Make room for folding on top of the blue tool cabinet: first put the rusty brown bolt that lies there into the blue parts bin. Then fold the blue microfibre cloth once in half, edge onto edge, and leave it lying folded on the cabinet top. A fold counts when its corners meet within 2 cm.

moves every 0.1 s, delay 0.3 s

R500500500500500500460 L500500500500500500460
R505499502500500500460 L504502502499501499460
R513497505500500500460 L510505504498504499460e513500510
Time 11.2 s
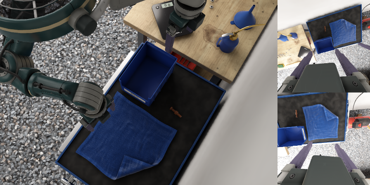C571 R469708299500600500431500427080e418656321 L526666346500600500431500427080e541628395

R527493509500501499500e522504495 L517508507497506498461e520500515
R539490514501502499463e531499491 L520509509496508498500e522499519
R548487517501502499500e539493489 L522510510496509497500e522500521
R551487519501502499500e544490489 L522511510496508497500e522499522
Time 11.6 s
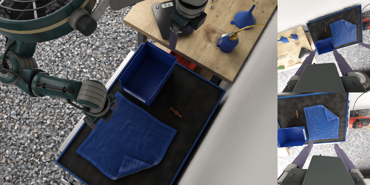C571 R474707301500600500431500428066e422657320 L530668348502600497428499430057e545628398

R555485519501502499500e547486492 L523510510496508497500e520498523
R555486520501502499500e548482495 L523511511496509497500e518498525
R555485519501502498500e549483500 L522510510496509497500e517500523
R555486519501502498500e550487506 L522511510496509497500e516504523
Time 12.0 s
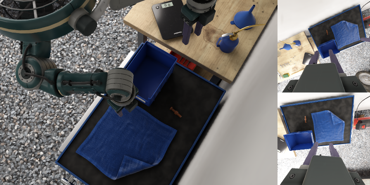C571 R491702307501600501429501429038e434655317 L537671351505600492421499438036e551628405

R555485519501502498500 L522510510496508498500
R554486519501502499500 L522510510496508498500
R553486519501502499500 L523510510496508497500
R550487518500502499500 L522511510496509497500
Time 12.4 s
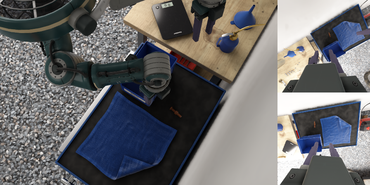C571 R512696315502600502427503432038e454649317 L546675355507599486414499448036e558629414

R541489515500502498500 L520510509496508497500
R531492511 L517508508497507498500
R518496505 L512505505498504498500
R508498502 L506503503499502499500
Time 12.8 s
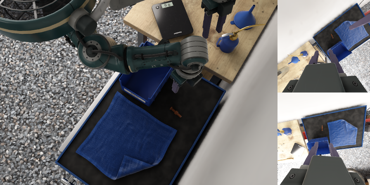C571 R534690324503600503425504434038e478641329 L555680360509597478408499460036e564633426

hold
hold
hold
R500502500
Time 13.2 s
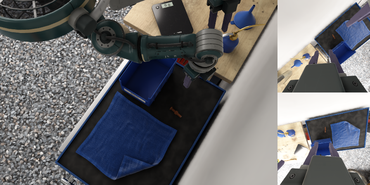C571 R539689325504600503425505434038e482639332 L559682361510597476407500463036e565634429

R500504500e500503499 L500503500e500502500
R500508500e499507499 L500507500e499506501
R500512499e500512500 L500512500e500512500
R500515500e500516500 L500515500e500516500
R500519500e500520500 L500520500e499521500
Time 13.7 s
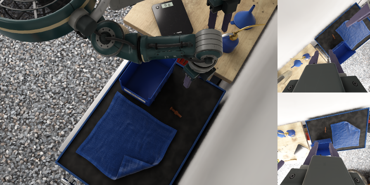C571 R539691325504600503425505434038e482640332 L559682361510597476407500463036e565635429

R500522500e500523500 L500523500e500523500
R500526500e500526500 L500527500e500526500
R500530501e499529500 L500530500e500528500
R500533500e499530500 L500533500e500530501
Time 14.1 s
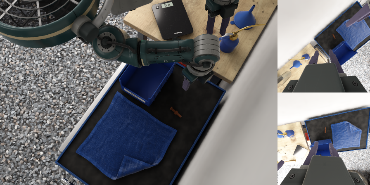C571 R539697325504600503425505434038e482648332 L559689361510597476407500463036e565643429

R500529500e499527500 L500529500e500527501
R500525500e500524500 L500525500e500524500
R500524500e500524500 L500523500e500524500
R500524500e500524500 L500523500e500524500
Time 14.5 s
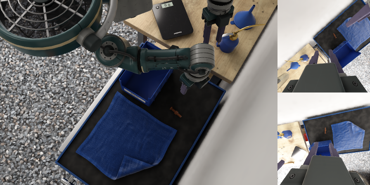C571 R539709325504600503425505434038e482659332 L559701361509597476407500463036e565654429

R500524500e500524500 L500523500e500523500
R500524500e500524500 L500524500e500523500
R500522500e500522500 L500522500e500522500
R500520500e500521500 L500520500e500521500
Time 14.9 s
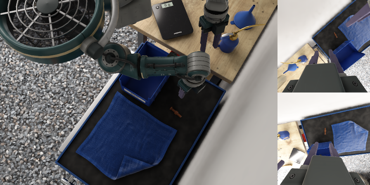C571 R538718325504600503425505434038e482666332 L558709361510597476407500463036e565661429

R500522500e500522500 L500522500e500522500
R500521500e500521500 L500522500e500522500
R500521500e500521500 L500521500e500521500
R500520499e500521500 L500520500e500521500
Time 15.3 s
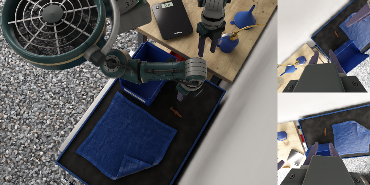C571 R539726325504600503425505434038e482675332 L559718361510597476407500463036e565669429

R500522500e500522500 L500521500e500521500
R500523500e500523500 L500523500e500523500
R500524500e500524500 L500525500e500524500
R500523500e500524500 L500524500e500524500
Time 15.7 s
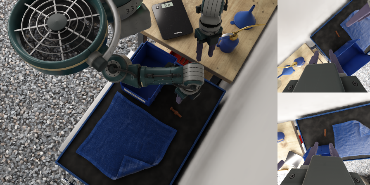C571 R539736325504600503425505434038e482686332 L559728361510597476407500463036e565680429

R500523500e500524500 L500523500e500524500
R500525500e500525500 L500524500e500525500
R500526500e500525500 L500525500e500525500
R500525500e500524500 L500524500e500524500
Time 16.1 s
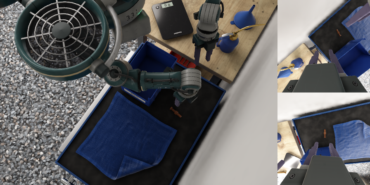C571 R539745325504600503425505434038e482695332 L559737361510597476407500463036e565689429

R500523500e500523500 L500523500e500523500
R500522500e500522500 L500523500e500523500
R500521500e500521500 L500522500e500522500
R500520500e500521500 L500520500e500521500
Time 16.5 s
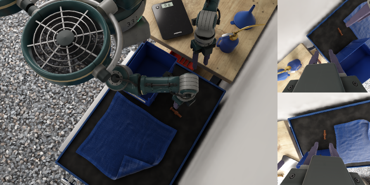C571 R539754325504600503425505434038e482702332 L559745361510597476407500463036e565697429

R500521500e500522500 L500521500e500521500
R500523500e500523500 L500523500e500522500
R500523500e500523500 L500523500e500523500
R500522500e500522500 L500521500e500522500
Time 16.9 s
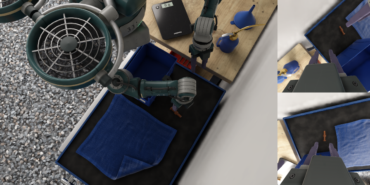C571 R539763325504600503425505434038e482713332 L559755361510597476407500463036e565707429

R500518500e500520500 L500518500e500520500
R500515500e500517500 L500515500e500518499
R500510500e500512499 L500511500e500513499
R500507500e500508500 L500507500
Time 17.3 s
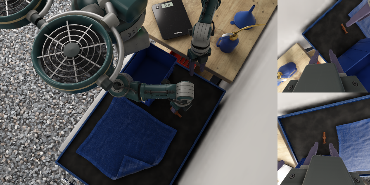C571 R539772325504600503425505434038e482722332 L559764361510597476407500463036e565716429

hold
hold
hold
hold
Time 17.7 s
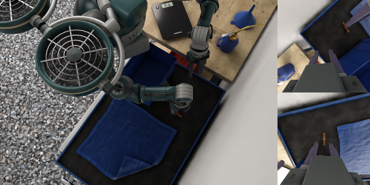C571 R539775325504600503425505434038e482725332 L559767361510597476407500463036e565720429

R500509500
R500518500500501500500
R500526500
R500528500
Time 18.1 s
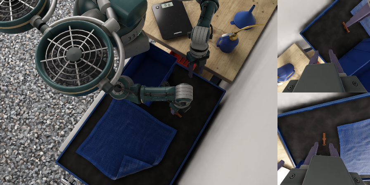C571 R539776325504600503425505434038e482725332 L559767361510597476407500463036e565719429

R500527501
R500522501
R501518500
R500516500
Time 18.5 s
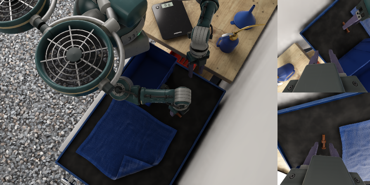C571 R538787325504600503424505435038e482731333 L559767361510597476407500463036e565719429

R500510500
hold
R500505501500500500462
hold
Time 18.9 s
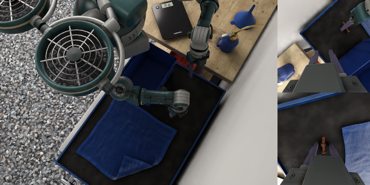C571 R539792325504600503424505435038e482733334 L559767361510597476407500463036e565719429

hold
hold
hold
R506504506
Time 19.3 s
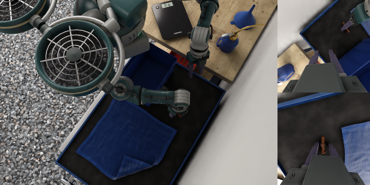C571 R538792324502600502424503435026e482733334 L558768361509597476407500463036e565719429

hold
hold
hold
hold
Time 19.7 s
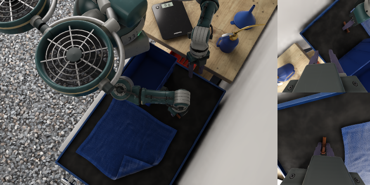C571 R538792325503600502424504435016e482733334 L559767361510597476407500463036e565719429

R501495502
R500483502501499499500
R499465503501496499500
R496454505501492499500
R494452511501487499500
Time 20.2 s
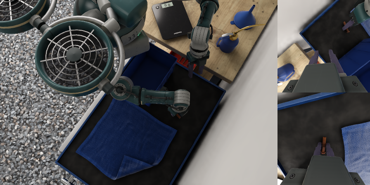C571 R539791325504600503424505435016e482732334 L559768361510597476407500463036e565719429

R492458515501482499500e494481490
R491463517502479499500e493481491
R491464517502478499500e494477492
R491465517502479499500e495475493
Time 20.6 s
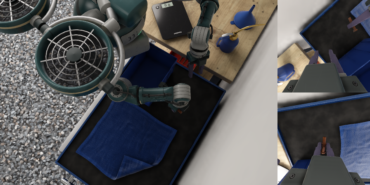C571 R537774328505600504433507426016e480726330 L559767361510597476407500463036e565719429

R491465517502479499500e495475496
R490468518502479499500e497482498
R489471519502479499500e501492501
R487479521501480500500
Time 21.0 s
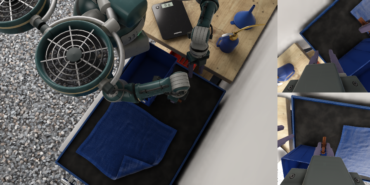C571 R533760335505600508457509410013e477716327 L559767361510597476407500463036e565719429

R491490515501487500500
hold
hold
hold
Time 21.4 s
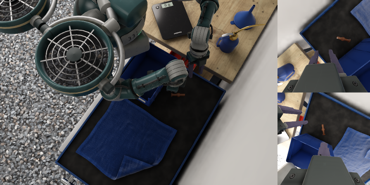C571 R529750342504599510484511402000e477714327 L559768361510597476407500463036e565719429

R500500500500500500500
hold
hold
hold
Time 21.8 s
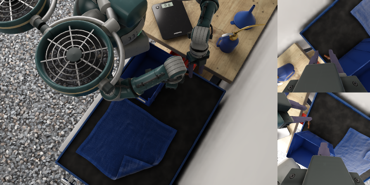C571 R529749343504599511486512402000e477714327 L559767361510597476407500463036e565719429

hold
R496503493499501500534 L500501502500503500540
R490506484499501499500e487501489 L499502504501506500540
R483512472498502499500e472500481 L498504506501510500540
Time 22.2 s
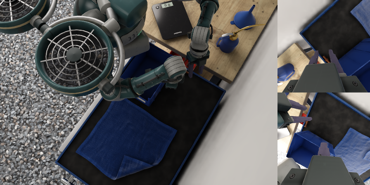C571 R529749343504599511486511402000e477714327 L559768361510597476407500463036e565719429

R477515463498503499500e464497478 L498506508502514500540
R473518456498503499500e461498479 L498507510502517500540
R472518453498503498500e461502482 L497507511502518500535
R471520452497504498500e462507485 L497508511502518500500
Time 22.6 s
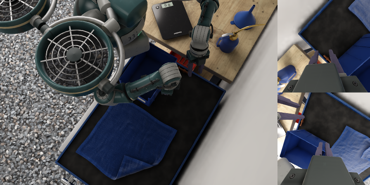C571 R523753333505599509483509402018e469714321 L558769363507597476403501475046e565720431

R470520452497504499500 L496508511502518500500
R470520452497503499500 L496508511502518500500
R470519451497503499500 L497507512502518500500
R471519452497504498500 L498507511502518500500
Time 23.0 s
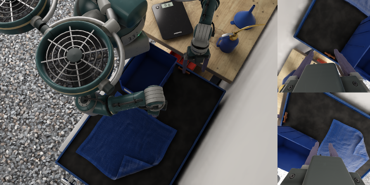C571 R513760317508600506479507402034e457715315 L557771367502597478400501496077e566722434

R471519452497504498500 L497508511503518500500
R471520452497504499500 L495509510503518499500
R471519452496504499500 L493510510502518499500
R472519454496504499500 L492511508502517500500
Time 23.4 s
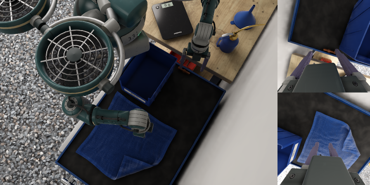C571 R501769296511599502474505403034e443720312 L556775372496598481403501524080e566723438

R474517458497503498500 L491512507502516500500
R480513467498502499500 L492509505502512500500
R487509477498502499500 L494506504501509500500
R495504489 L498503502
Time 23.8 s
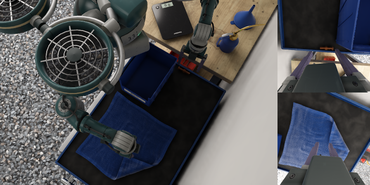C571 R490776278513599498470502405034e438723312 L553779375493599485411500546080e566725439

R498502496
hold
L500500500
hold
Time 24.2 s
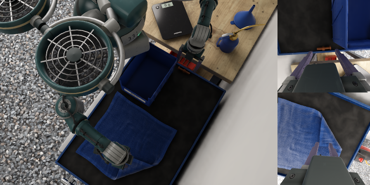C571 R486778272514599496468500405034e438723312 L551781376492599487415500553080e566726439

L499505499
L498513498
L498519498
L498520498
L499519498
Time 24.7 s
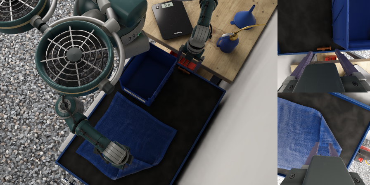C571 R486778272514599496468500405034e438723312 L551783376492599487415500552080e566727439

L499517498
L499512498
L499506499
hold
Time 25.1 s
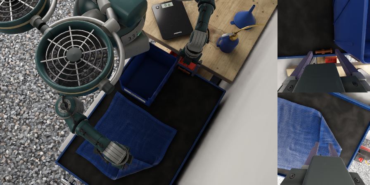C571 R486778272513599496468500405034e438723312 L550790375492599487415500552080e565730438

hold
L500500500500500500460
L500500500500500500460
L500500500500500500460
hold
L500500500500500500460
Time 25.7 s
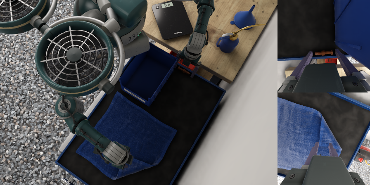C571 R486778272514599496468500405034e438723312 L550792375492599487415500552080e565731438

L500500500500500500460
L500500500500500500490
L500500500500500500490
L500500500500500500490
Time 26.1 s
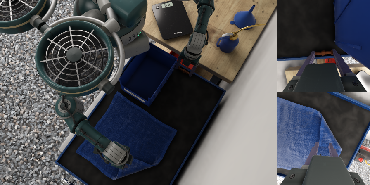C571 R486778272514599496468500405034e438723312 L550792375492599487415500552060e565731438

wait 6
Le498508500
L501498500
L502490499
L505479498
L506464495501501500500
L504454492502501500500
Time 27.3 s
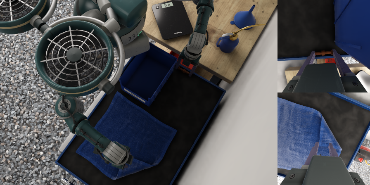C571 R486778272513599496468500405034e438723312 L550791375492599487415500552060e565732438

L500447488504503500500
L496446485506504500500
L492446483507505500500
L485448482507505500500
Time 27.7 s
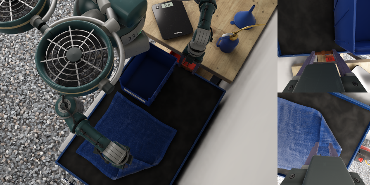C571 R486778272514599496468500405034e438723312 L552777373492599488415499553060e565725432

L472459484506507500500e481480460
L459472485505509500500e478492461
L449487488504510500500e477500464
L445497491503509500500
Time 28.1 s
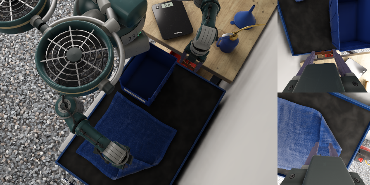C571 R486778272514599496468500405034e438723312 L548756366491600498419494559060e560714417

R500500500 L442502492502510500500
L443502492501510500500
L446502493501509500500
L452502494501508500500
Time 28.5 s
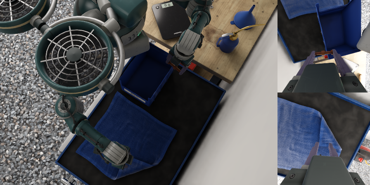C571 R486778272513599496468500405034e438723312 L528751362492600505427491568060e551714404

L463501495501506500500
L476500496501504500500
L488500498
hold
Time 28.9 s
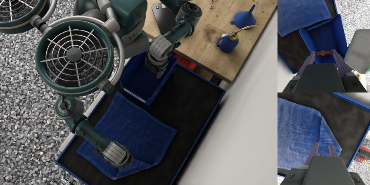C571 R486778272513599496468500405034e438723312 L508752359494600507436490576060e541713395

hold
hold
hold
L500508500e504499503
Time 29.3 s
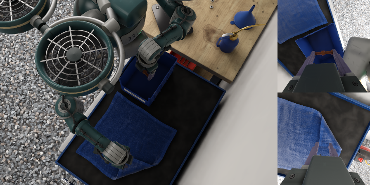C571 R486778272514599496468500405034e438723312 L503752358494599508438490578060e538713394

L500517500499500499500e506499504
L501530500498500498500e509501506
L500540500497500498500e509509505
L500549500496500498500
L500551500496501498500
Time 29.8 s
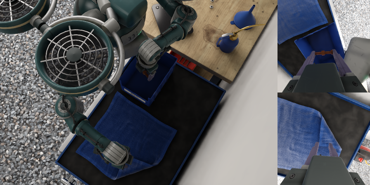C571 R486778272514599496468500405034e438723312 L503755358494600508438490578060e540713395

L500549501496500498500
L500543500497500498500
L500533500498500498500
L500524500
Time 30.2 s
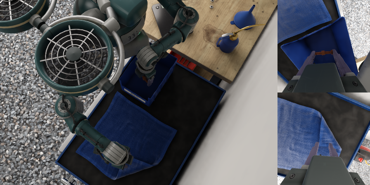C571 R486778272514599496468500405034e438723313 L504775358498600503438496579060e543721397

L500517500499500499500
L500515500499500500516
L500509500
hold
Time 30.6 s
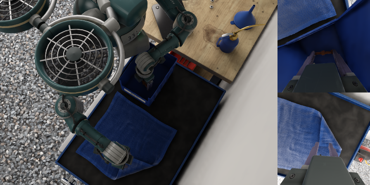C571 R486778272513599496468500405034e438723313 L503788358500600501438499578060e542727397

hold
hold
hold
hold
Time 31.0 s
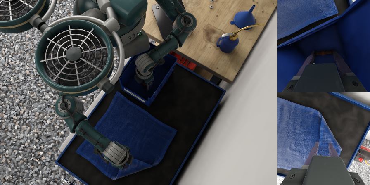C571 R486778272514599496468500405034e438723313 L503791358500600500438500579065e543729398

hold
L500490499
L500480499
L500465500501500500500
L500454500502500501474
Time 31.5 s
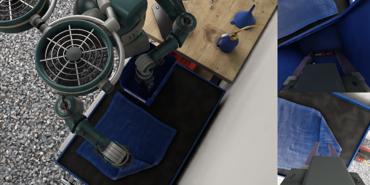C571 R486778272514599496468500405034e438723313 L503791358500600500438500579076e543728398

L500444500504500503500
L500445500505500503500
L500463500
L499484500501500501500e496500497
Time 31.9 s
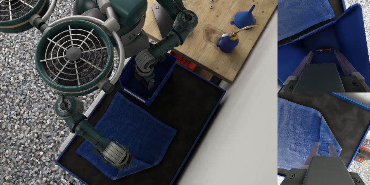C571 R486778272514599496468500405034e438723313 L504776358499600501438498578076e543720396

L500495500500500501471e498511498
L502480495500499503500e496499497
L507462487500497504500e495483498
L513463475495493506500e497484499
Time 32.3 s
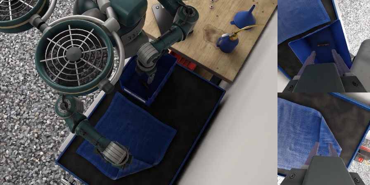C571 R486778272513599496468500405034e438723312 L503764358496600505438494578048e541718395

L519475464490489507500e500496501
L523485457486487508500e502501500
L524489454485486508500e503503502
L523495455485486507500
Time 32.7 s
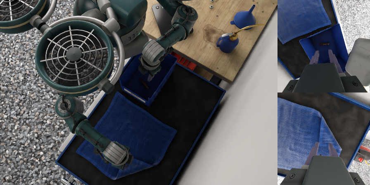C571 R486778272513599496468500405034e438723312 L507752351490599501434493575033e540713395

L522502456485487507500
L520514459485487507500
L518526462484487507500
L516536464484486506500
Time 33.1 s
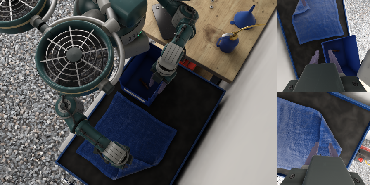C571 R486778272514599496468500405034e438723312 L515748336482597482423497564033e541714395

L515541464484487506500
L514542465484487507500
L515542466484487507500
L514541468485487506500
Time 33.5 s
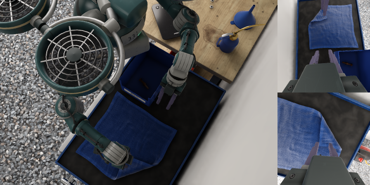C571 R486778272514599496468500405034e438723312 L522756321478589460413501550033e543722397

L513538470486489506500
L510529477489491504500
L508520484492494503500
L503510491495497501500
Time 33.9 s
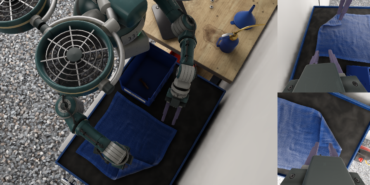C571 R486778272513599496468500405034e438723312 L529774307480575438405501532033e541738399

hold
L500501499
hold
hold
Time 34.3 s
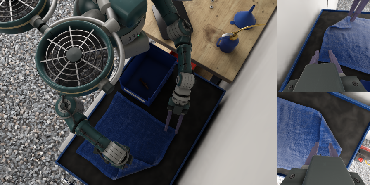C571 R486778272513599496468500405034e438723312 L531781301482568429403500525033e539741399

R500508501 L500508500503499500500
R500517501 L501515501504499499500
R500522501 L500519501504500499500
R500520501 L501517501503500499500
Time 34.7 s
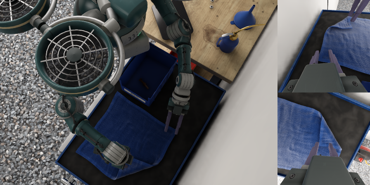C571 R486778272514599496468500405034e438723312 L532781301482568429403500525033e539741399

R500518501 L500516500
R500515500500500500492 L500513500500499500492
R500510499 L499509500500500500500
R500504499500500500490 L499505501500500500490
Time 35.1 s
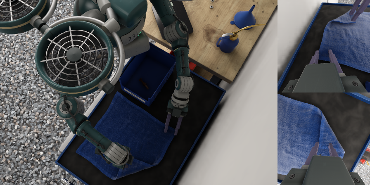C571 R486787272513599496468500405034e438727313 L532789302483572433403500524033e535741397

R499501499 L499504502501500500490
R499500499500500500490 L499505502501500500490
R499500499500500500490 L499505502501500499490
R499500499500500500492
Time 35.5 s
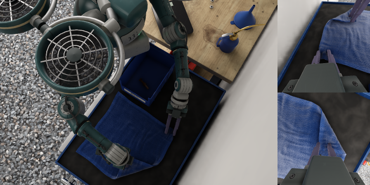C571 R486789272513599496468500405024e438728313 L531790301483571432403500524019e535742397

L499505503
R499500500500500500503
hold
R499501501500500500495 L499505503502500500495
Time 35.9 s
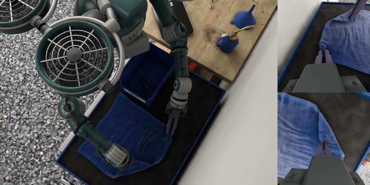C571 R486789271514599496468500405006e439728313 L531790301483571432403501524010e535742397

R500501501 L499505503502500500495
hold
hold
hold
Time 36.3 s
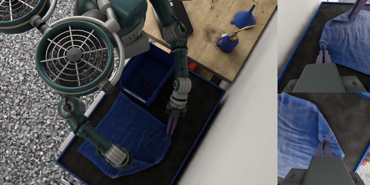C571 R486789271514599495468500405009e439728313 L531790301483571432403500524005e535742397

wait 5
R499501502
hold
hold
hold
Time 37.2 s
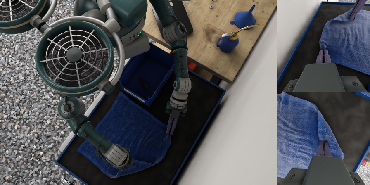C571 R486789271514599495468500405004e439728313 L531790301483571432403500524005e535742397

R499497501500498501500 L499499504502501500500
R499492501500496501500 L497493505503502499500
R499486500500490501500 L494484506505503499490
R498481498499486502500 L491476506505504499500
R497477494497482503500 L487471509506506498500
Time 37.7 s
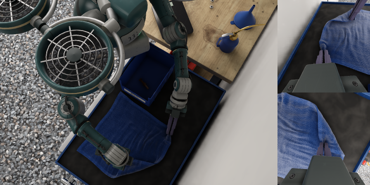C571 R486789271513599495470500405004e439727313 L531790302483572433403500525005e535742397

R495475492496481503500 L483469512507507498500
R491474490495480502500 L479469515508507497500
R488473489495480502500 L475471517508507497500
R483477490495480502500 L472478519509508497500
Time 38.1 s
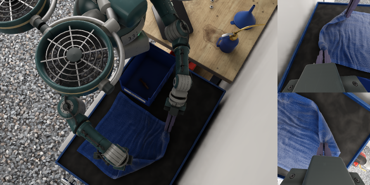C571 R485781270511599495489497401004e440724313 L527780305481577439405501531004e537737396

R479481492495479502500 L470483521509508497500
R472486497496479502500 L469488522509508497500
R467489502498479502500 L468492523508509497500
R470495505500483502500 L473496519507508498500
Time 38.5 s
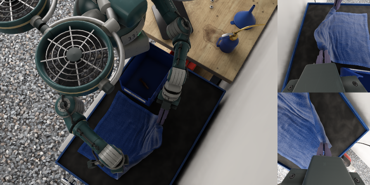C571 R480771266510599492516490402004e436720312 L517770311479584450408500540004e537731394

R475499506501486502500 L478499515505506498500
R480501507501488502500 L483500512504505499500
R481501507501489502500 L484502512504505499500
R482504507502490502500 L484504511504505500500
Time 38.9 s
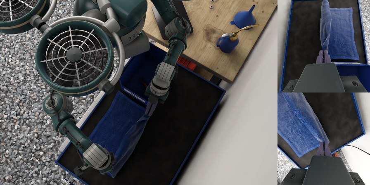C571 R468768266510599492540488409004e426719313 L505767319477589461413499549004e535730393

R482507508502490502500 L484507511504505500500
R482509509502489503500 L485509511505506501500
R482510510502488503500 L484511512505506501500
R480515513502486504500 L481515514506508501500
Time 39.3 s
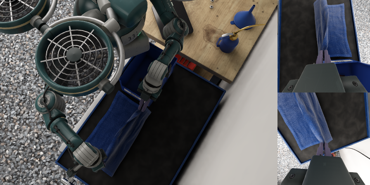C571 R462768269509599494552490415004e422719314 L499768323476591467416498554004e534730392

R476520516502483504500 L477520517507509502500
R474525518501481505500 L475525519508511503500
R475527517501481504500 L476527518508511504500
R479527515500484503500 L480526515508510505500
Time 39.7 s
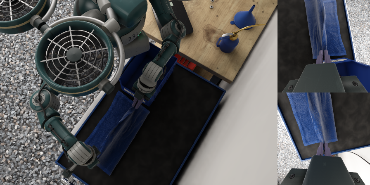C571 R453773274505600499568496426004e414720317 L492773328472593476422493562004e530733391

R483523511500489502500 L484523512507508505500
R487519508500494501500 L488519509506507504500
R491514506 L492514506504505503500
R495508503500499500500 L496508503
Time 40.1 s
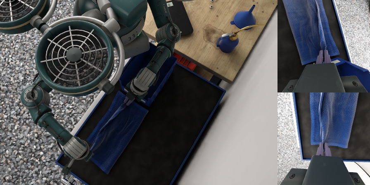C571 R444784280501600500583500444004e406721321 L483783335464593490431481570004e525737391

hold
hold
hold
hold
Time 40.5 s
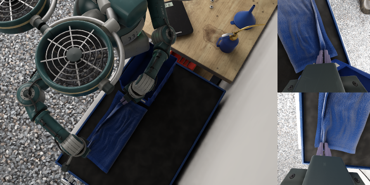C571 R441788282500600500585500447004e404720323 L480788337461592496436476573004e523739390

R500500499500500500511 L499500503501501501511
R500500500500500500526 L496499504502501501526
R498499501 L495497505502501502500
R496497502 L494495504502500502500
R494496504 L494494505503500503500e502495499
R492496506 L492494506504500504500e501494498
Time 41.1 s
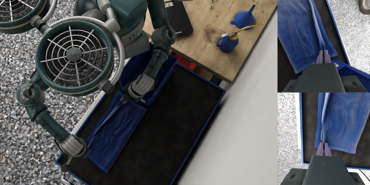C571 R441788282500600500585500447007e404720323 L479788338460592498437474573004e523739390

R491497507 L492495506504500504500e500495498
R491497507500500500520 L492494506504500504500e500496499
R494490505 L496487503
R496482503 L502478500500500500500
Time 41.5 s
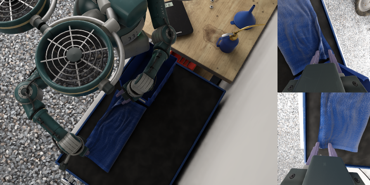C571 R439787283500600500585500447030e401719325 L476785340456590502438468572030e523737390

R494474506 L512470497498500498500
R489470510 L522467495497500497520
R486469513 L527466494496500496500
R486471514e488497513 L527467494495500495500e515476501
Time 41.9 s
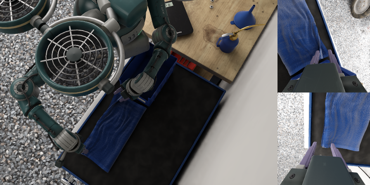C571 R436782285500600500585500447050e399717327 L475779341454589503439466571030e525733389

R489478511 L522474495496500496500e513476501
R493485508 L515482497498500497500
R496492504 L508490498
R498497502
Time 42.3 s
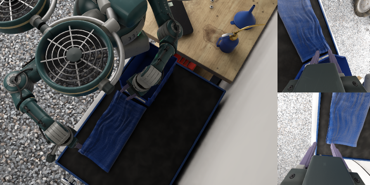C571 R431770290500600500585500447050e393715332 L485766338459591498437474573036e530725390

hold
hold
hold
hold
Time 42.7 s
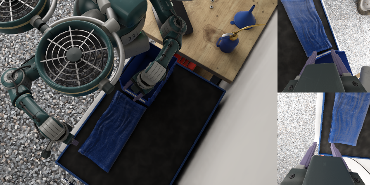C571 R429767292500600500585500447050e393714333 L488763338461592497437475573050e531722390

hold
hold
R501499499
hold
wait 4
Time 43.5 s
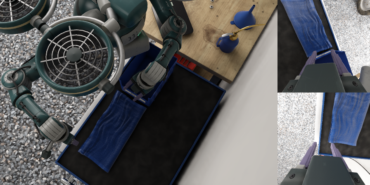C571 R430767292500600500585500447050e393714333 L488763338461592497437475573050e531722390

hold
hold
hold
hold
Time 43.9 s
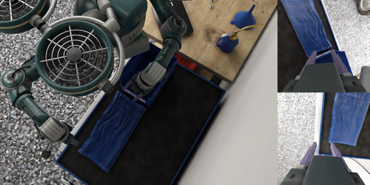C571 R430767292500600500585500447050e393714333 L488763338461592497437475573050e531722390

hold
hold
hold
hold
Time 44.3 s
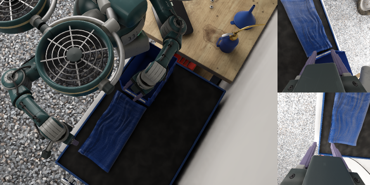C571 R430767292500600500585500447050e393714333 L488763338461592497437475573050e531722390

done
